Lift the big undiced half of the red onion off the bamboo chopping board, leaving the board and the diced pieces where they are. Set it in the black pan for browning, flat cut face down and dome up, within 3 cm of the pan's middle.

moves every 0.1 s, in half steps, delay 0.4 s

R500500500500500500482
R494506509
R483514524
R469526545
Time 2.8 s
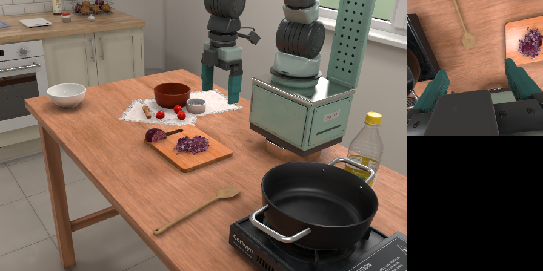C527 R513601497500600500440500580094e556493546

R456538562
R446544575
R443546579
R441546582
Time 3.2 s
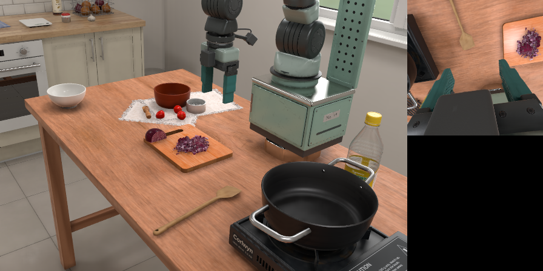C527 R511603500500600500440500580076e555494547

R443548581
R445546579
R445544577
R443546579
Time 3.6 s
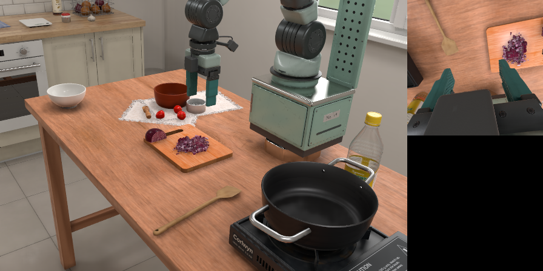C527 R500612516500600500440500580076e549495548

R443548579
R445548577
R444550575
R446556575
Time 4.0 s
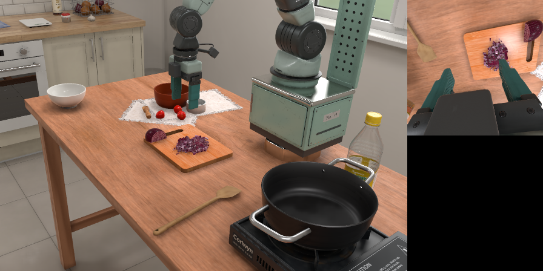C527 R488622533500600500440500580076e538499551

R448560572
R449564570
R452568565
R459568558
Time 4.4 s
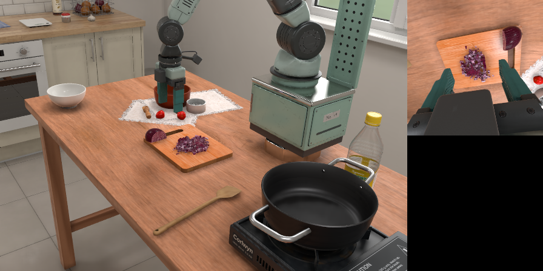C527 R477632549500600500440500580076e524506556

R465568548
R476554532
R488538519
R494522509
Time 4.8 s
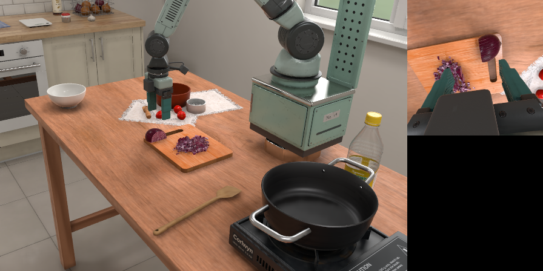C527 R467646563500600500440500580076e511516564

hold
hold
R500502500
R502520498500498500500
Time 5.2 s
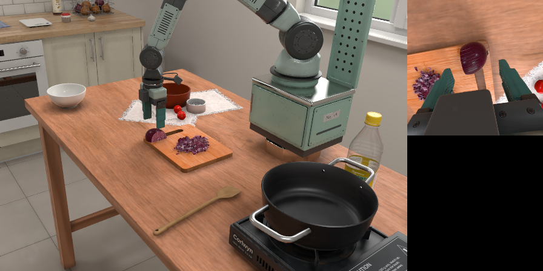C527 R463657570500600500440500580076e502526569

R502538498500496500500
R502548498
R500548498500498500500
R500538500500498500500
R500526500
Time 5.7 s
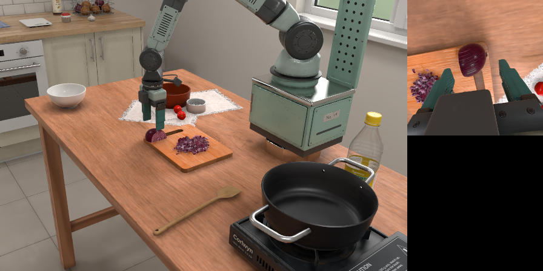C527 R462659570500600500440500580076e501528569

R500512500
hold
hold
R500500500500500500460
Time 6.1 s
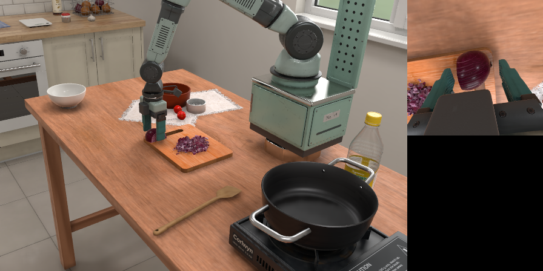C527 R463668569500600500438500579076e497535569

R500500500500500500460
R500500500500500500460
R500500500500500500460
R500500500500500500460
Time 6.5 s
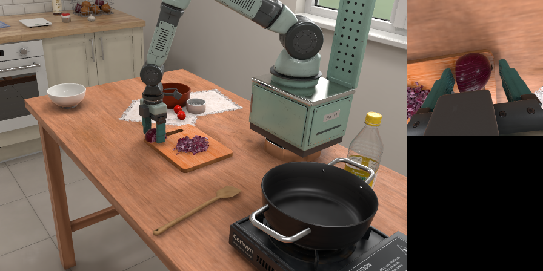C527 R462670569500600500438500579076e496537569

R500500500500500500490
R500500500500500500490
R500500500500500500490
hold
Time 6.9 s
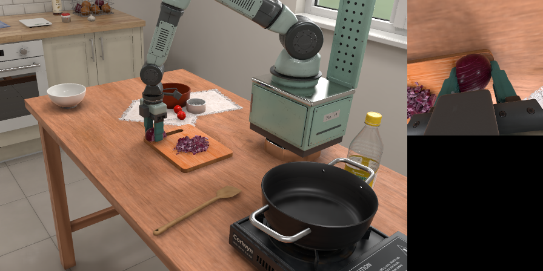C527 R462670569500600500438500579050e496536569

hold
hold
hold
hold
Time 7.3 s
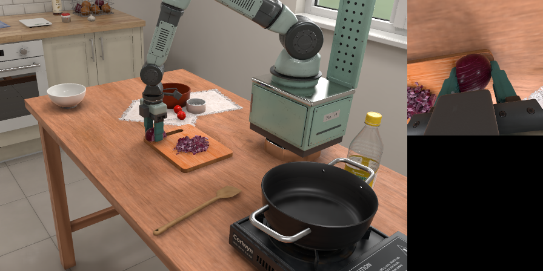C527 R462670569500600500438500579050e496536569

hold
hold
hold
R502478500
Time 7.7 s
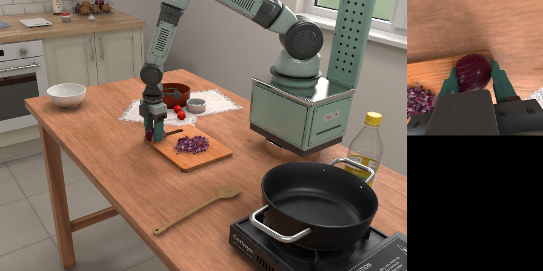C527 R462670569500600500438500579050e496536569

R502452500
R505420493
R512404481
R529404461
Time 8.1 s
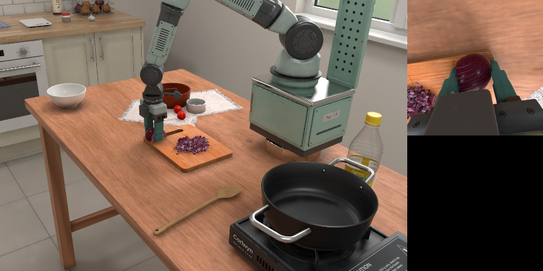C527 R463669569500600500438500579050e496536569

R543416444
R554436427
R561458420
R567466412
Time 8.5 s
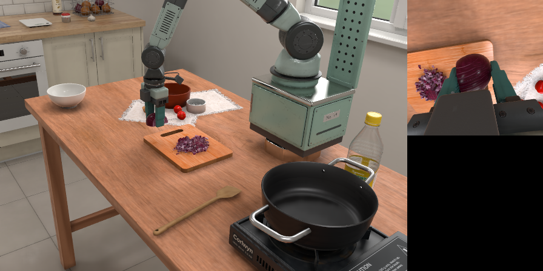C527 R464653567499600500438500579050e503525568

R568470414
R567472412
R567474410
R567474412
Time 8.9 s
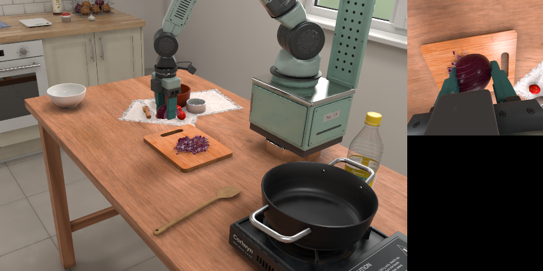C527 R476640551499600500438500579050e516512559

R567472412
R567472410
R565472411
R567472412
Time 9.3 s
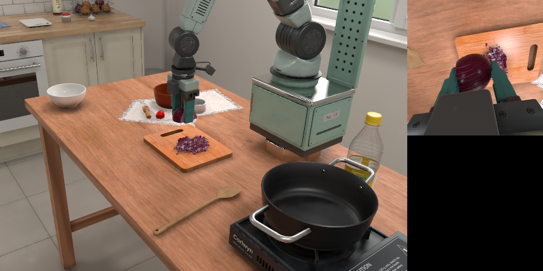C527 R490635533500600500438500579050e527506548

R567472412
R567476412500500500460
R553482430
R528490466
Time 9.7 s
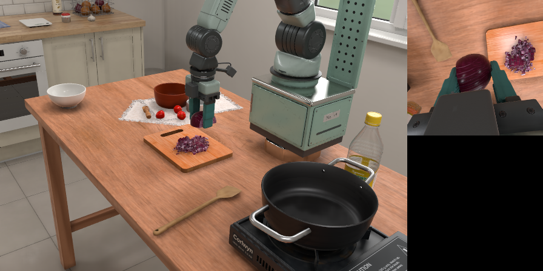C527 R504629514500600500438500579048e539502540

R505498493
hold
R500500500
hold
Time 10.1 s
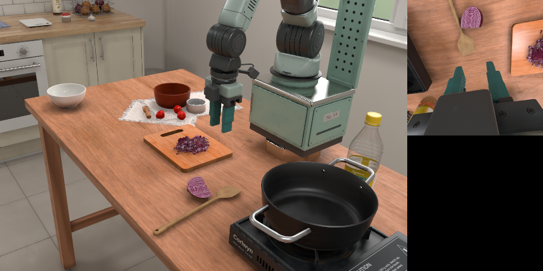C527 R516624498499600500438499579030e549500534

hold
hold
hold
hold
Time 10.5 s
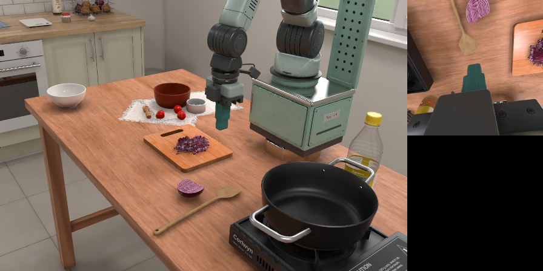C527 R516624498500600500438500579000e549500534

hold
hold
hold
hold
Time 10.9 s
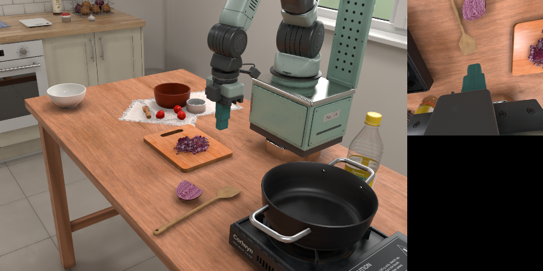C527 R516624498500600500438500579000e549500534

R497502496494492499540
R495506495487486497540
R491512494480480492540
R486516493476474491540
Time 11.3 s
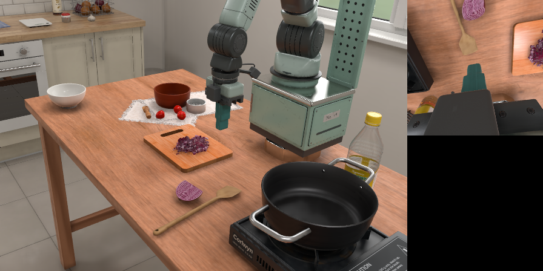C527 R516624498500600500438500579000e549500534

R482520492474472491540
R480524490474474491500
R475526489476474491500
R473528489474472491500
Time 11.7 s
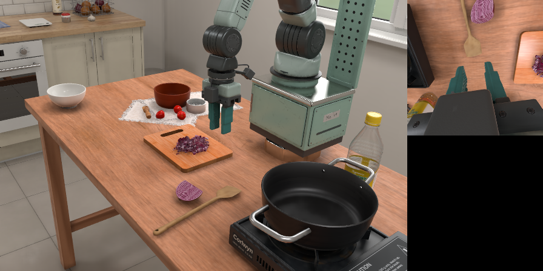C527 R514626497504599490430510571039e545500537

R473528489474472491500
R474528491474474491500
R474528491474474491500
R472528492474474491500
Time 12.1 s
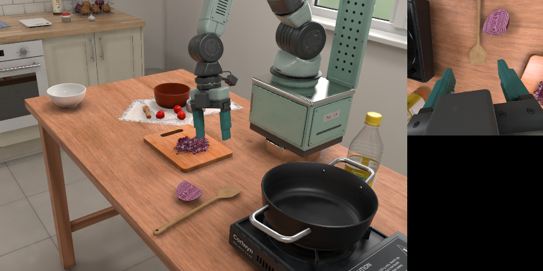C527 R510631495513595474419526552072e529505546

R474528491474474493500
R472528492474474493500
R474528491474474491500
R474528493474474491500
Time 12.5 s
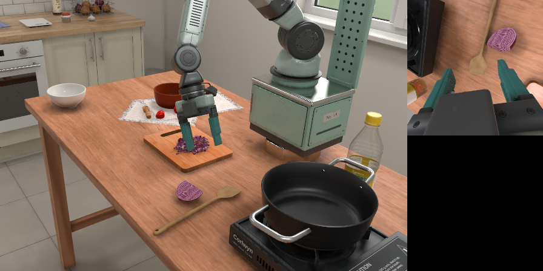C527 R504637493526588460413539529072e511517558

R474528493474472491500
R474526493476474491500
R476526495476474491500
R478524494474474491500
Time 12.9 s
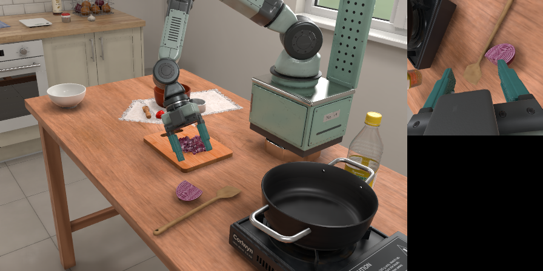C527 R498643491539577450412547504072e498533568

R480520494474474493500
R481520496474474491500
R485516497476474491500
R487514499476474493500
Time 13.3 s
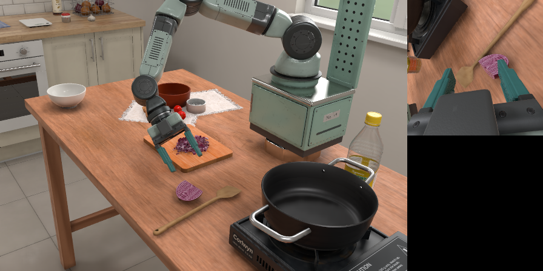C527 R493648490554565446417551478072e490551573

R491510498480480494500
R492510500487486495500
R494506499
R496504499
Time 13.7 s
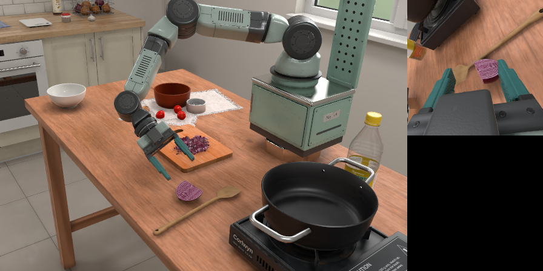C527 R489652489568551447426549453072e486568573

R498502498
hold
hold
R505516493496490503493
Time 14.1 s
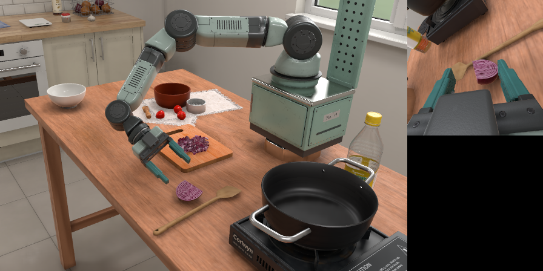C527 R488653489573545449432546443072e485578570

R511534485493480508500
R521546481491474508500
R523546483493476508500
R528542486495486505500
R527532490
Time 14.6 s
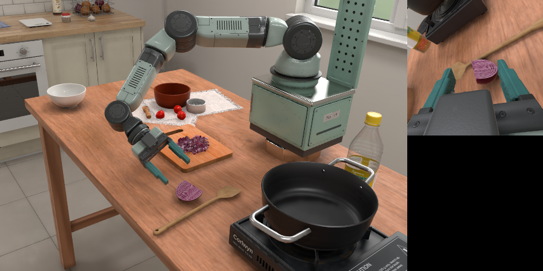C527 R488655489574545451433545441072e485579568

R519520494500500500500
R514514497
hold
R502502500
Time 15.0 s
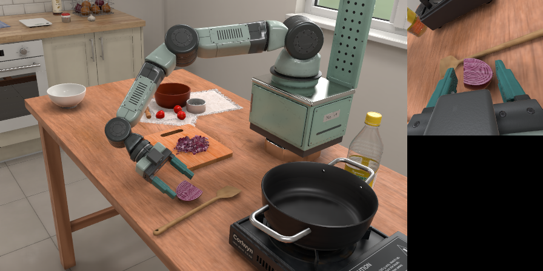C527 R492664485579547460441539429065e486587560

hold
R500500500500500500460
R498500500500500500460
R498500500500500500460
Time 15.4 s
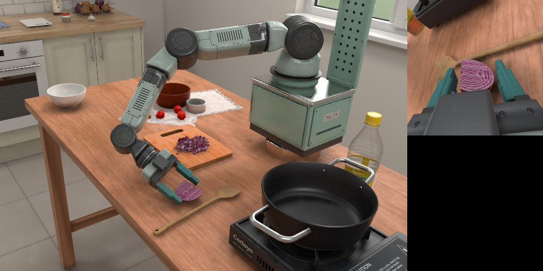C527 R496667484579547460441539429065e486589559

R500500500500500500460
R500500500500500500490
R500500500500500500490
R500500500500500500490
hold
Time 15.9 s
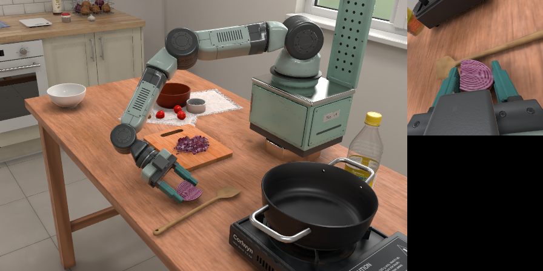C527 R495667484579547460441539429053e486589559

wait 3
R500496500
R500494500
R500492500505500503500
R500490500509500506500
R498490502519500514500
R497488505527500521500
R495486505529498522500
R493484508531500522500
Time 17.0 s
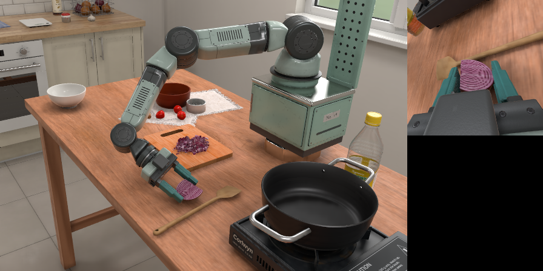C527 R495666484578548461441539430052e486587559

R490482510534500524500
R484480513534500524500
R479486517532498524500
R477490519532498524500
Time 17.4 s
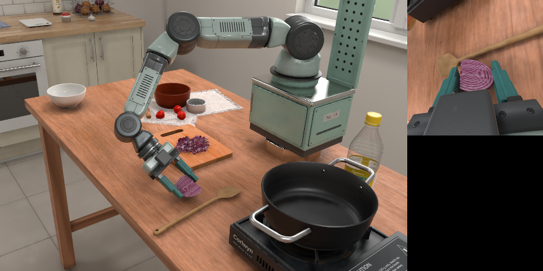C527 R495664485571563470436543437052e487574555

R475496519532500524500
R474498520534500524500
R474502522534500524500
R476502521531500522500
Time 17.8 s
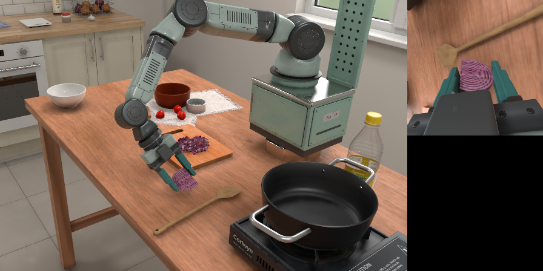C527 R492660488559580488428545447052e490560547

R475504519532498524500
R477506519534498524500
R481510516534500524500
R483512516532500524500
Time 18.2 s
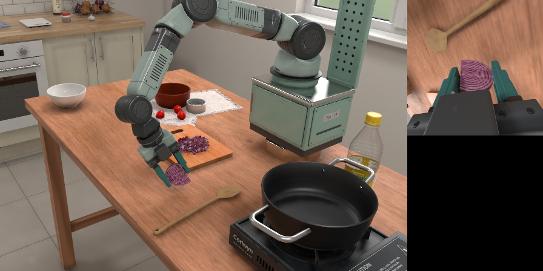C527 R487660492546589508421544458052e496554537

R486514513532500524500
R488512513532500524500
R490512510534498524500
R491512508534498524500
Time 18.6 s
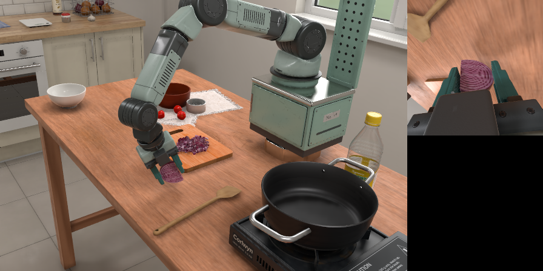C527 R482661496531591529414539468052e501553526

R493512508532500524500
R495510507532500524500
R495508507532500524500
R495506505534500524500
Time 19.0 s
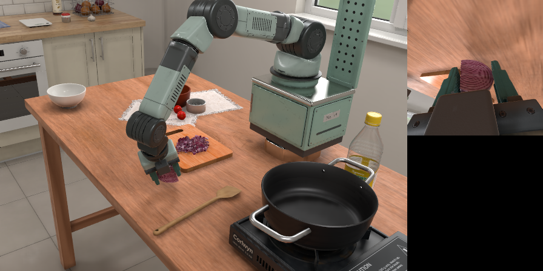C527 R479664499515585550408531476052e508557514

R497504505531500522500
R497502505531498522500
R497502505534498524500
R497502505531500522500
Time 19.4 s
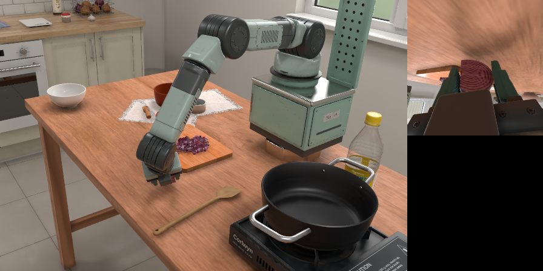C527 R478666500502573568404520482052e515566504

R499502504524500519500
R498502502519500514500
hold
R500504500
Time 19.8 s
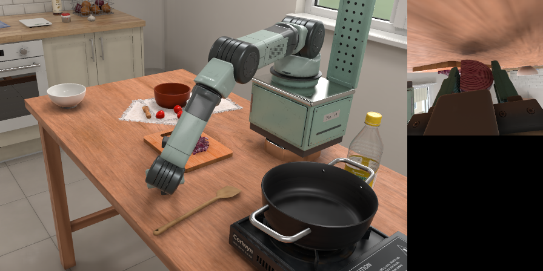C527 R477667501491554584401508485052e521580498

hold
R500504502
hold
hold
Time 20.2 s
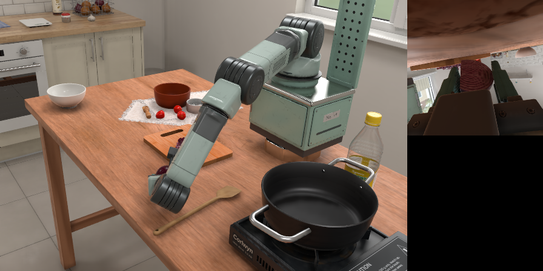C527 R477667502487541590401500485052e525590496

hold
R500502500
R500506500
R500508500
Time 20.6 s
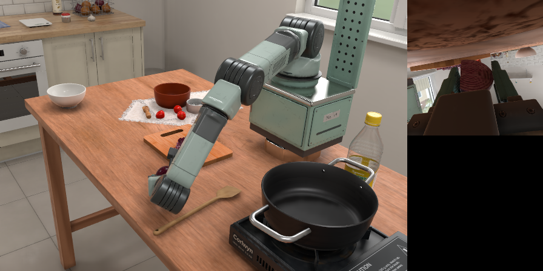C527 R477668502487541590401500485052e525590496

R500508498
R500508498
R500500500
hold
hold
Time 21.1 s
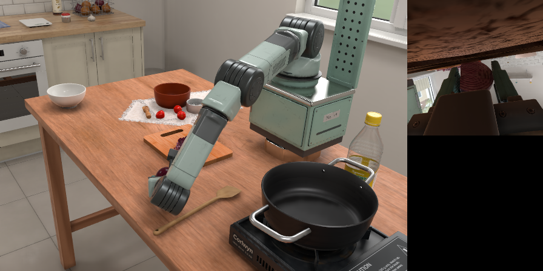C527 R477669502487541590401500485052e525592496

hold
hold
hold
R500498500500500500524
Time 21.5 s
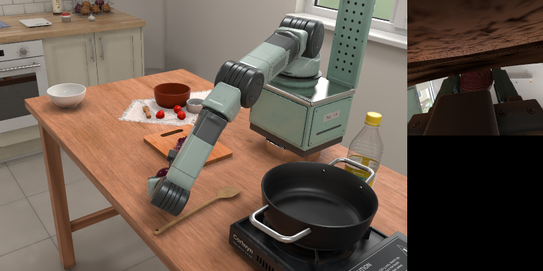C527 R477669502487541590401500485052e525592496

hold
hold
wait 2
R500498500
R500496500
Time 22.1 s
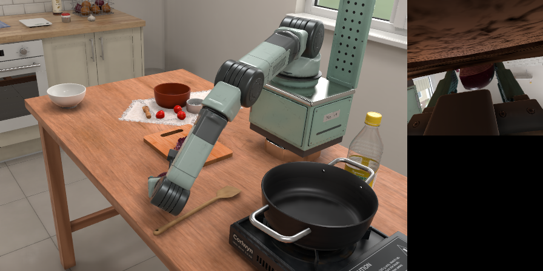C527 R477669502487541590401500485071e525592496

R500492500
R500490500
R500488500
R500486500
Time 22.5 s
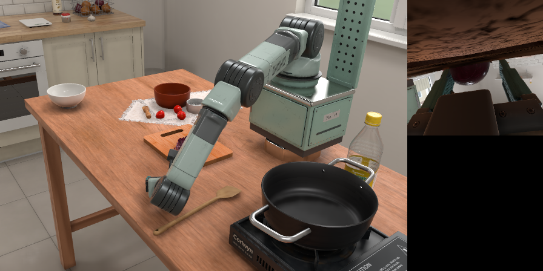C527 R477669502487541590401500485076e525592496

R500484498492500500500
R499484496481500498500
R499484496471500496500
R502484498466500493500
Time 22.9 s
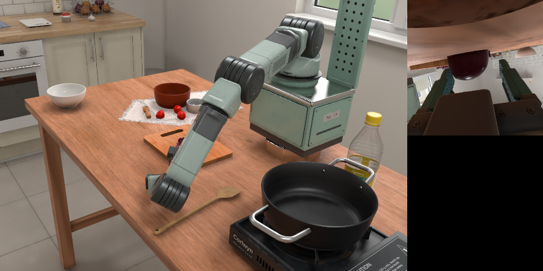C527 R477667502487541590401500485076e525589496

R502482498464500493500
R502484500462500494500
R500486502462500494500
R501490504462500494500
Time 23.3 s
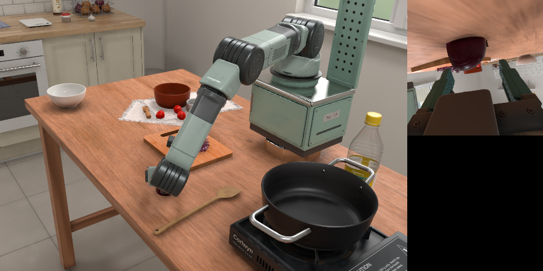C527 R477663501487554583401500485076e523577496

R501494504462500494500
R499494506462500494500
R501498504461500492500
R501500504463500491500
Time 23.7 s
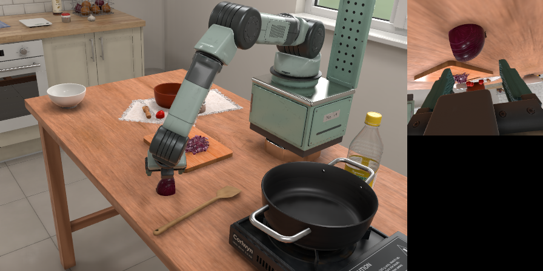C527 R477660501490575566401500485076e520557502

R500500502464500493500
R502500500462500494500
R502500500462502494500
R500500500464502493500
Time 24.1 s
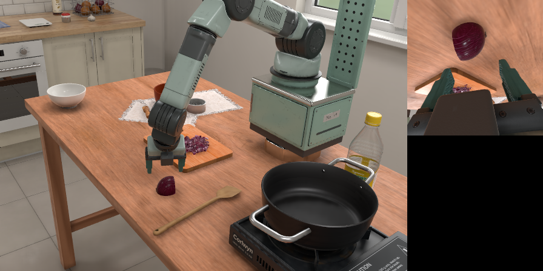C527 R477660502493590542401500485076e516543512

R499500496466500495500
R501500496473500496500
R500500498483500497500
R500500500
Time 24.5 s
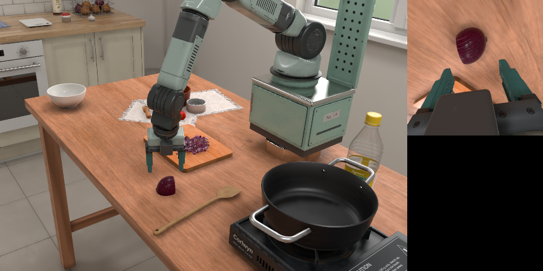C527 R478660503497599517401500485076e511535525

hold
hold
R503510487500496498500
R503522475500492498500
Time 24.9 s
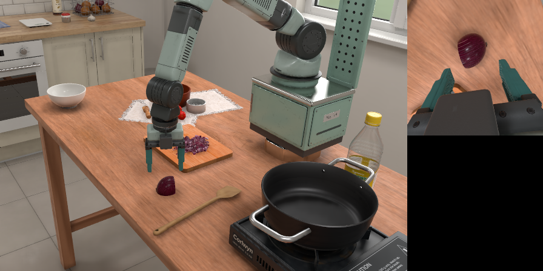C527 R478660502499600501401499485076e506532535

R503540477500488500500
R501552487500488500500
R501550496500490500500
R500540500
R500528500498498500500
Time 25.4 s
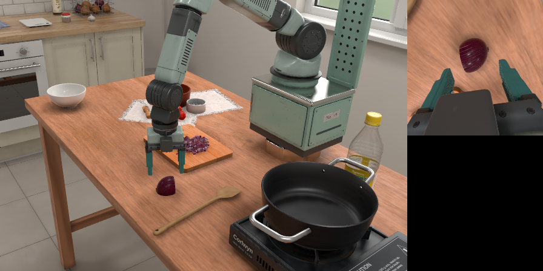C527 R478662499500600500402500482076e505535534

R500520500
hold
hold
hold
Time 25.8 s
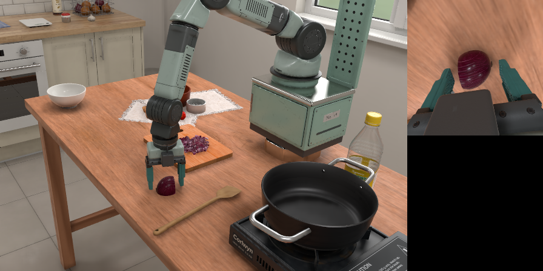C527 R478672498501600500403501476076e503543531

R500500500500500500460
R500500500500500500460
R500500500500500500460
R500500500500500500460
R500502500500500500490
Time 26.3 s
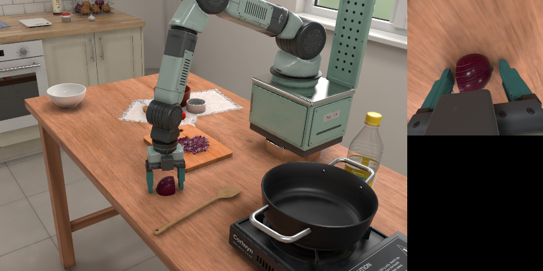C527 R478674498500600500403500476076e502545531

R502502500500500500490
R502502500500500500490
hold
hold
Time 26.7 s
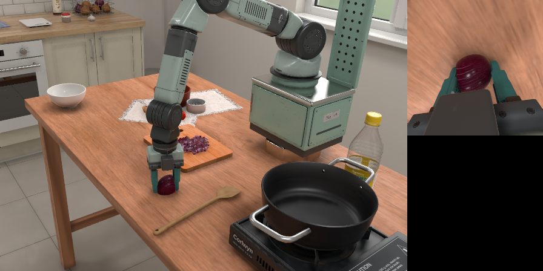C527 R478674498500600500403500476050e502544531

hold
hold
R500480502
R500456500
R500422498
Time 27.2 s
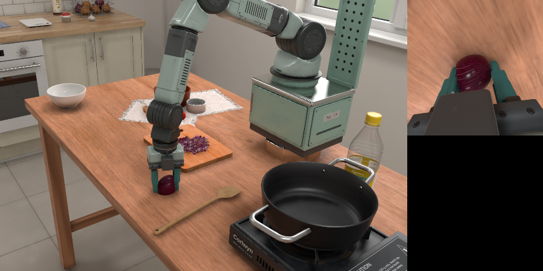C527 R478674498500600499403500476050e502544530

R505402495
R514394489
R528398480
R544408468
R558416457
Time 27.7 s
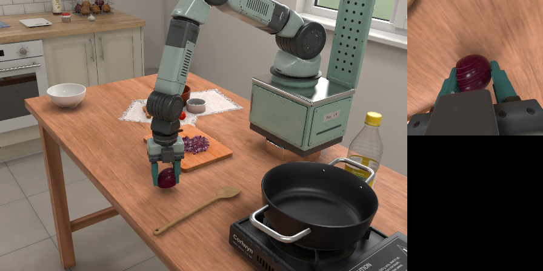C527 R478665498500600499403500475050e504538533

R569428449
R574438446
R580446442
R581452440
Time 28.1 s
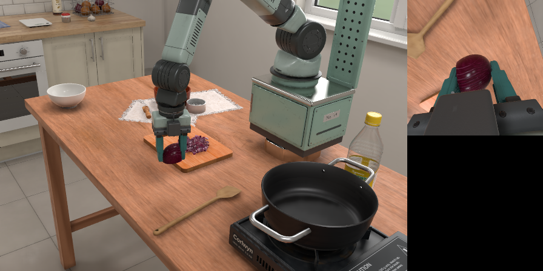C527 R484644494500600499403500476050e513523537

R581458440
R585462437
R585468439
R587474437
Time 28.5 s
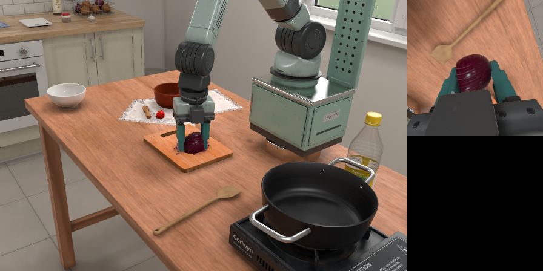C527 R499631482500600500403500476050e525514533

R588480434
R588486434
R588492434
R589496436
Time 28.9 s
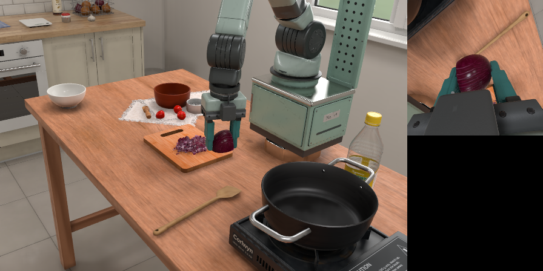C527 R516623469500600500403500476050e535510528

R589498436
R590502434
R587518435
R581536440
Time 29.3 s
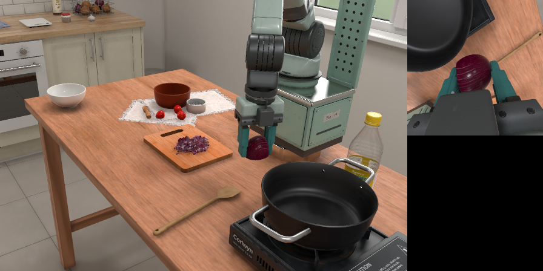C527 R535619455500600500403500476050e543511519

R558558457
R541576471
R519580486
R507572494500500500500
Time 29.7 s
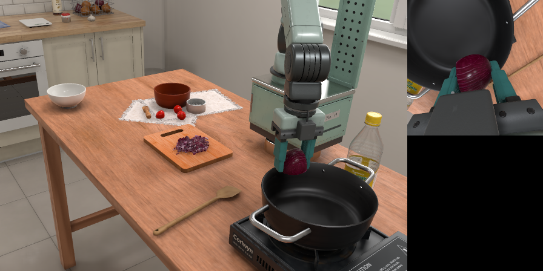C527 R553621441500600500403500476050e552516509

R500558500
R500548500
R500532500
R500520500
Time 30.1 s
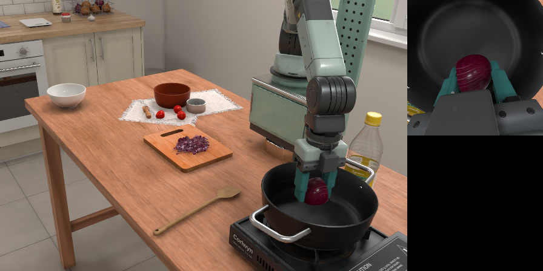C527 R563635434500600500403500476050e556527499

R500510500
hold
hold
R500500500500500500524
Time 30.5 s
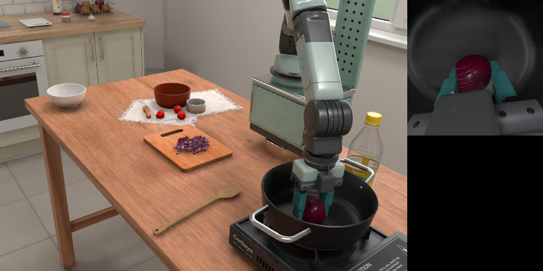C527 R563645434500600500403500476050e555532495

hold
hold
hold
hold
hold
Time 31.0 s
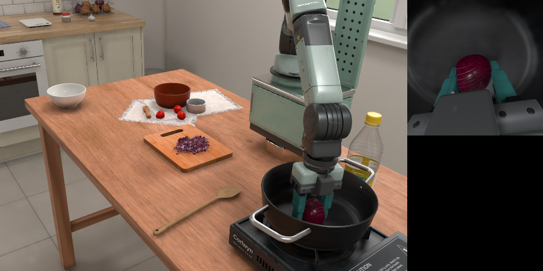C527 R563646434500600500403500476050e556533494

R500492500500500500520
R500476500
R500452500
R500428500
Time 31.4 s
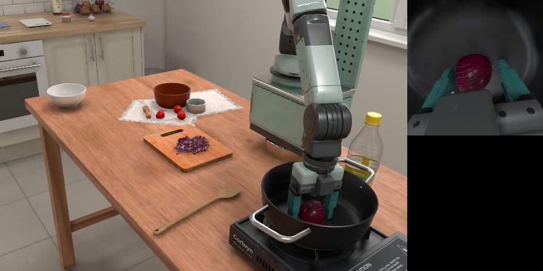C527 R563646434500600500403500476074e556533494

R500412500
R498406500
R498414500
R500426500
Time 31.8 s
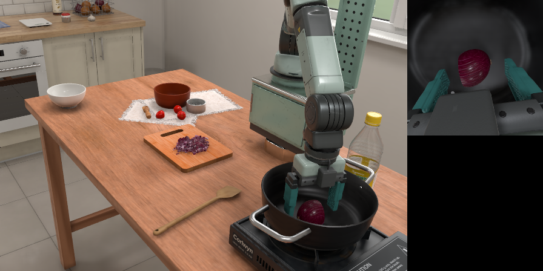C527 R563639434500600500403500476094e556530496

R500442500
R500462500
R500480500
R500492500
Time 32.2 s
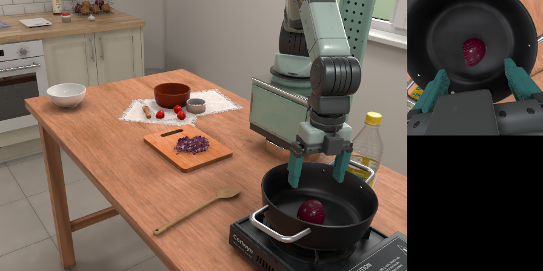C527 R563621434500600500403500476094e556521503

hold
hold
hold
hold
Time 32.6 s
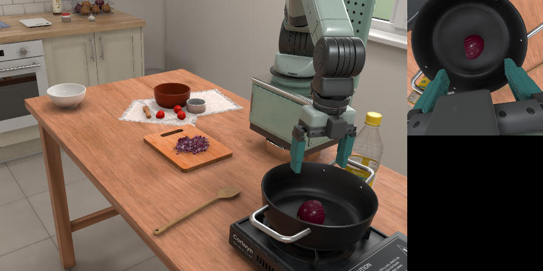C527 R563614434500600500403500476094e557517506

hold
hold
hold
hold
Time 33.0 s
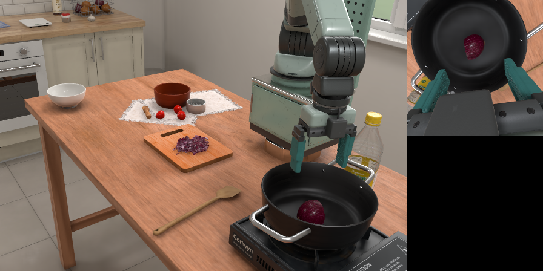C527 R563614434500600500403500476094e557517506

hold
hold
hold
hold
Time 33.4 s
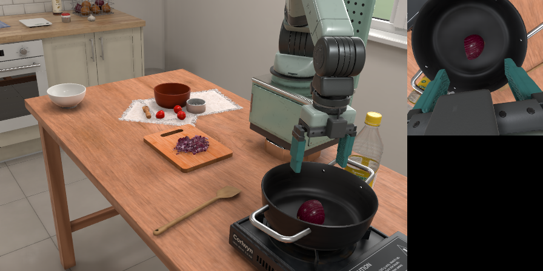C527 R563614434500600500403500476094e557517506

done
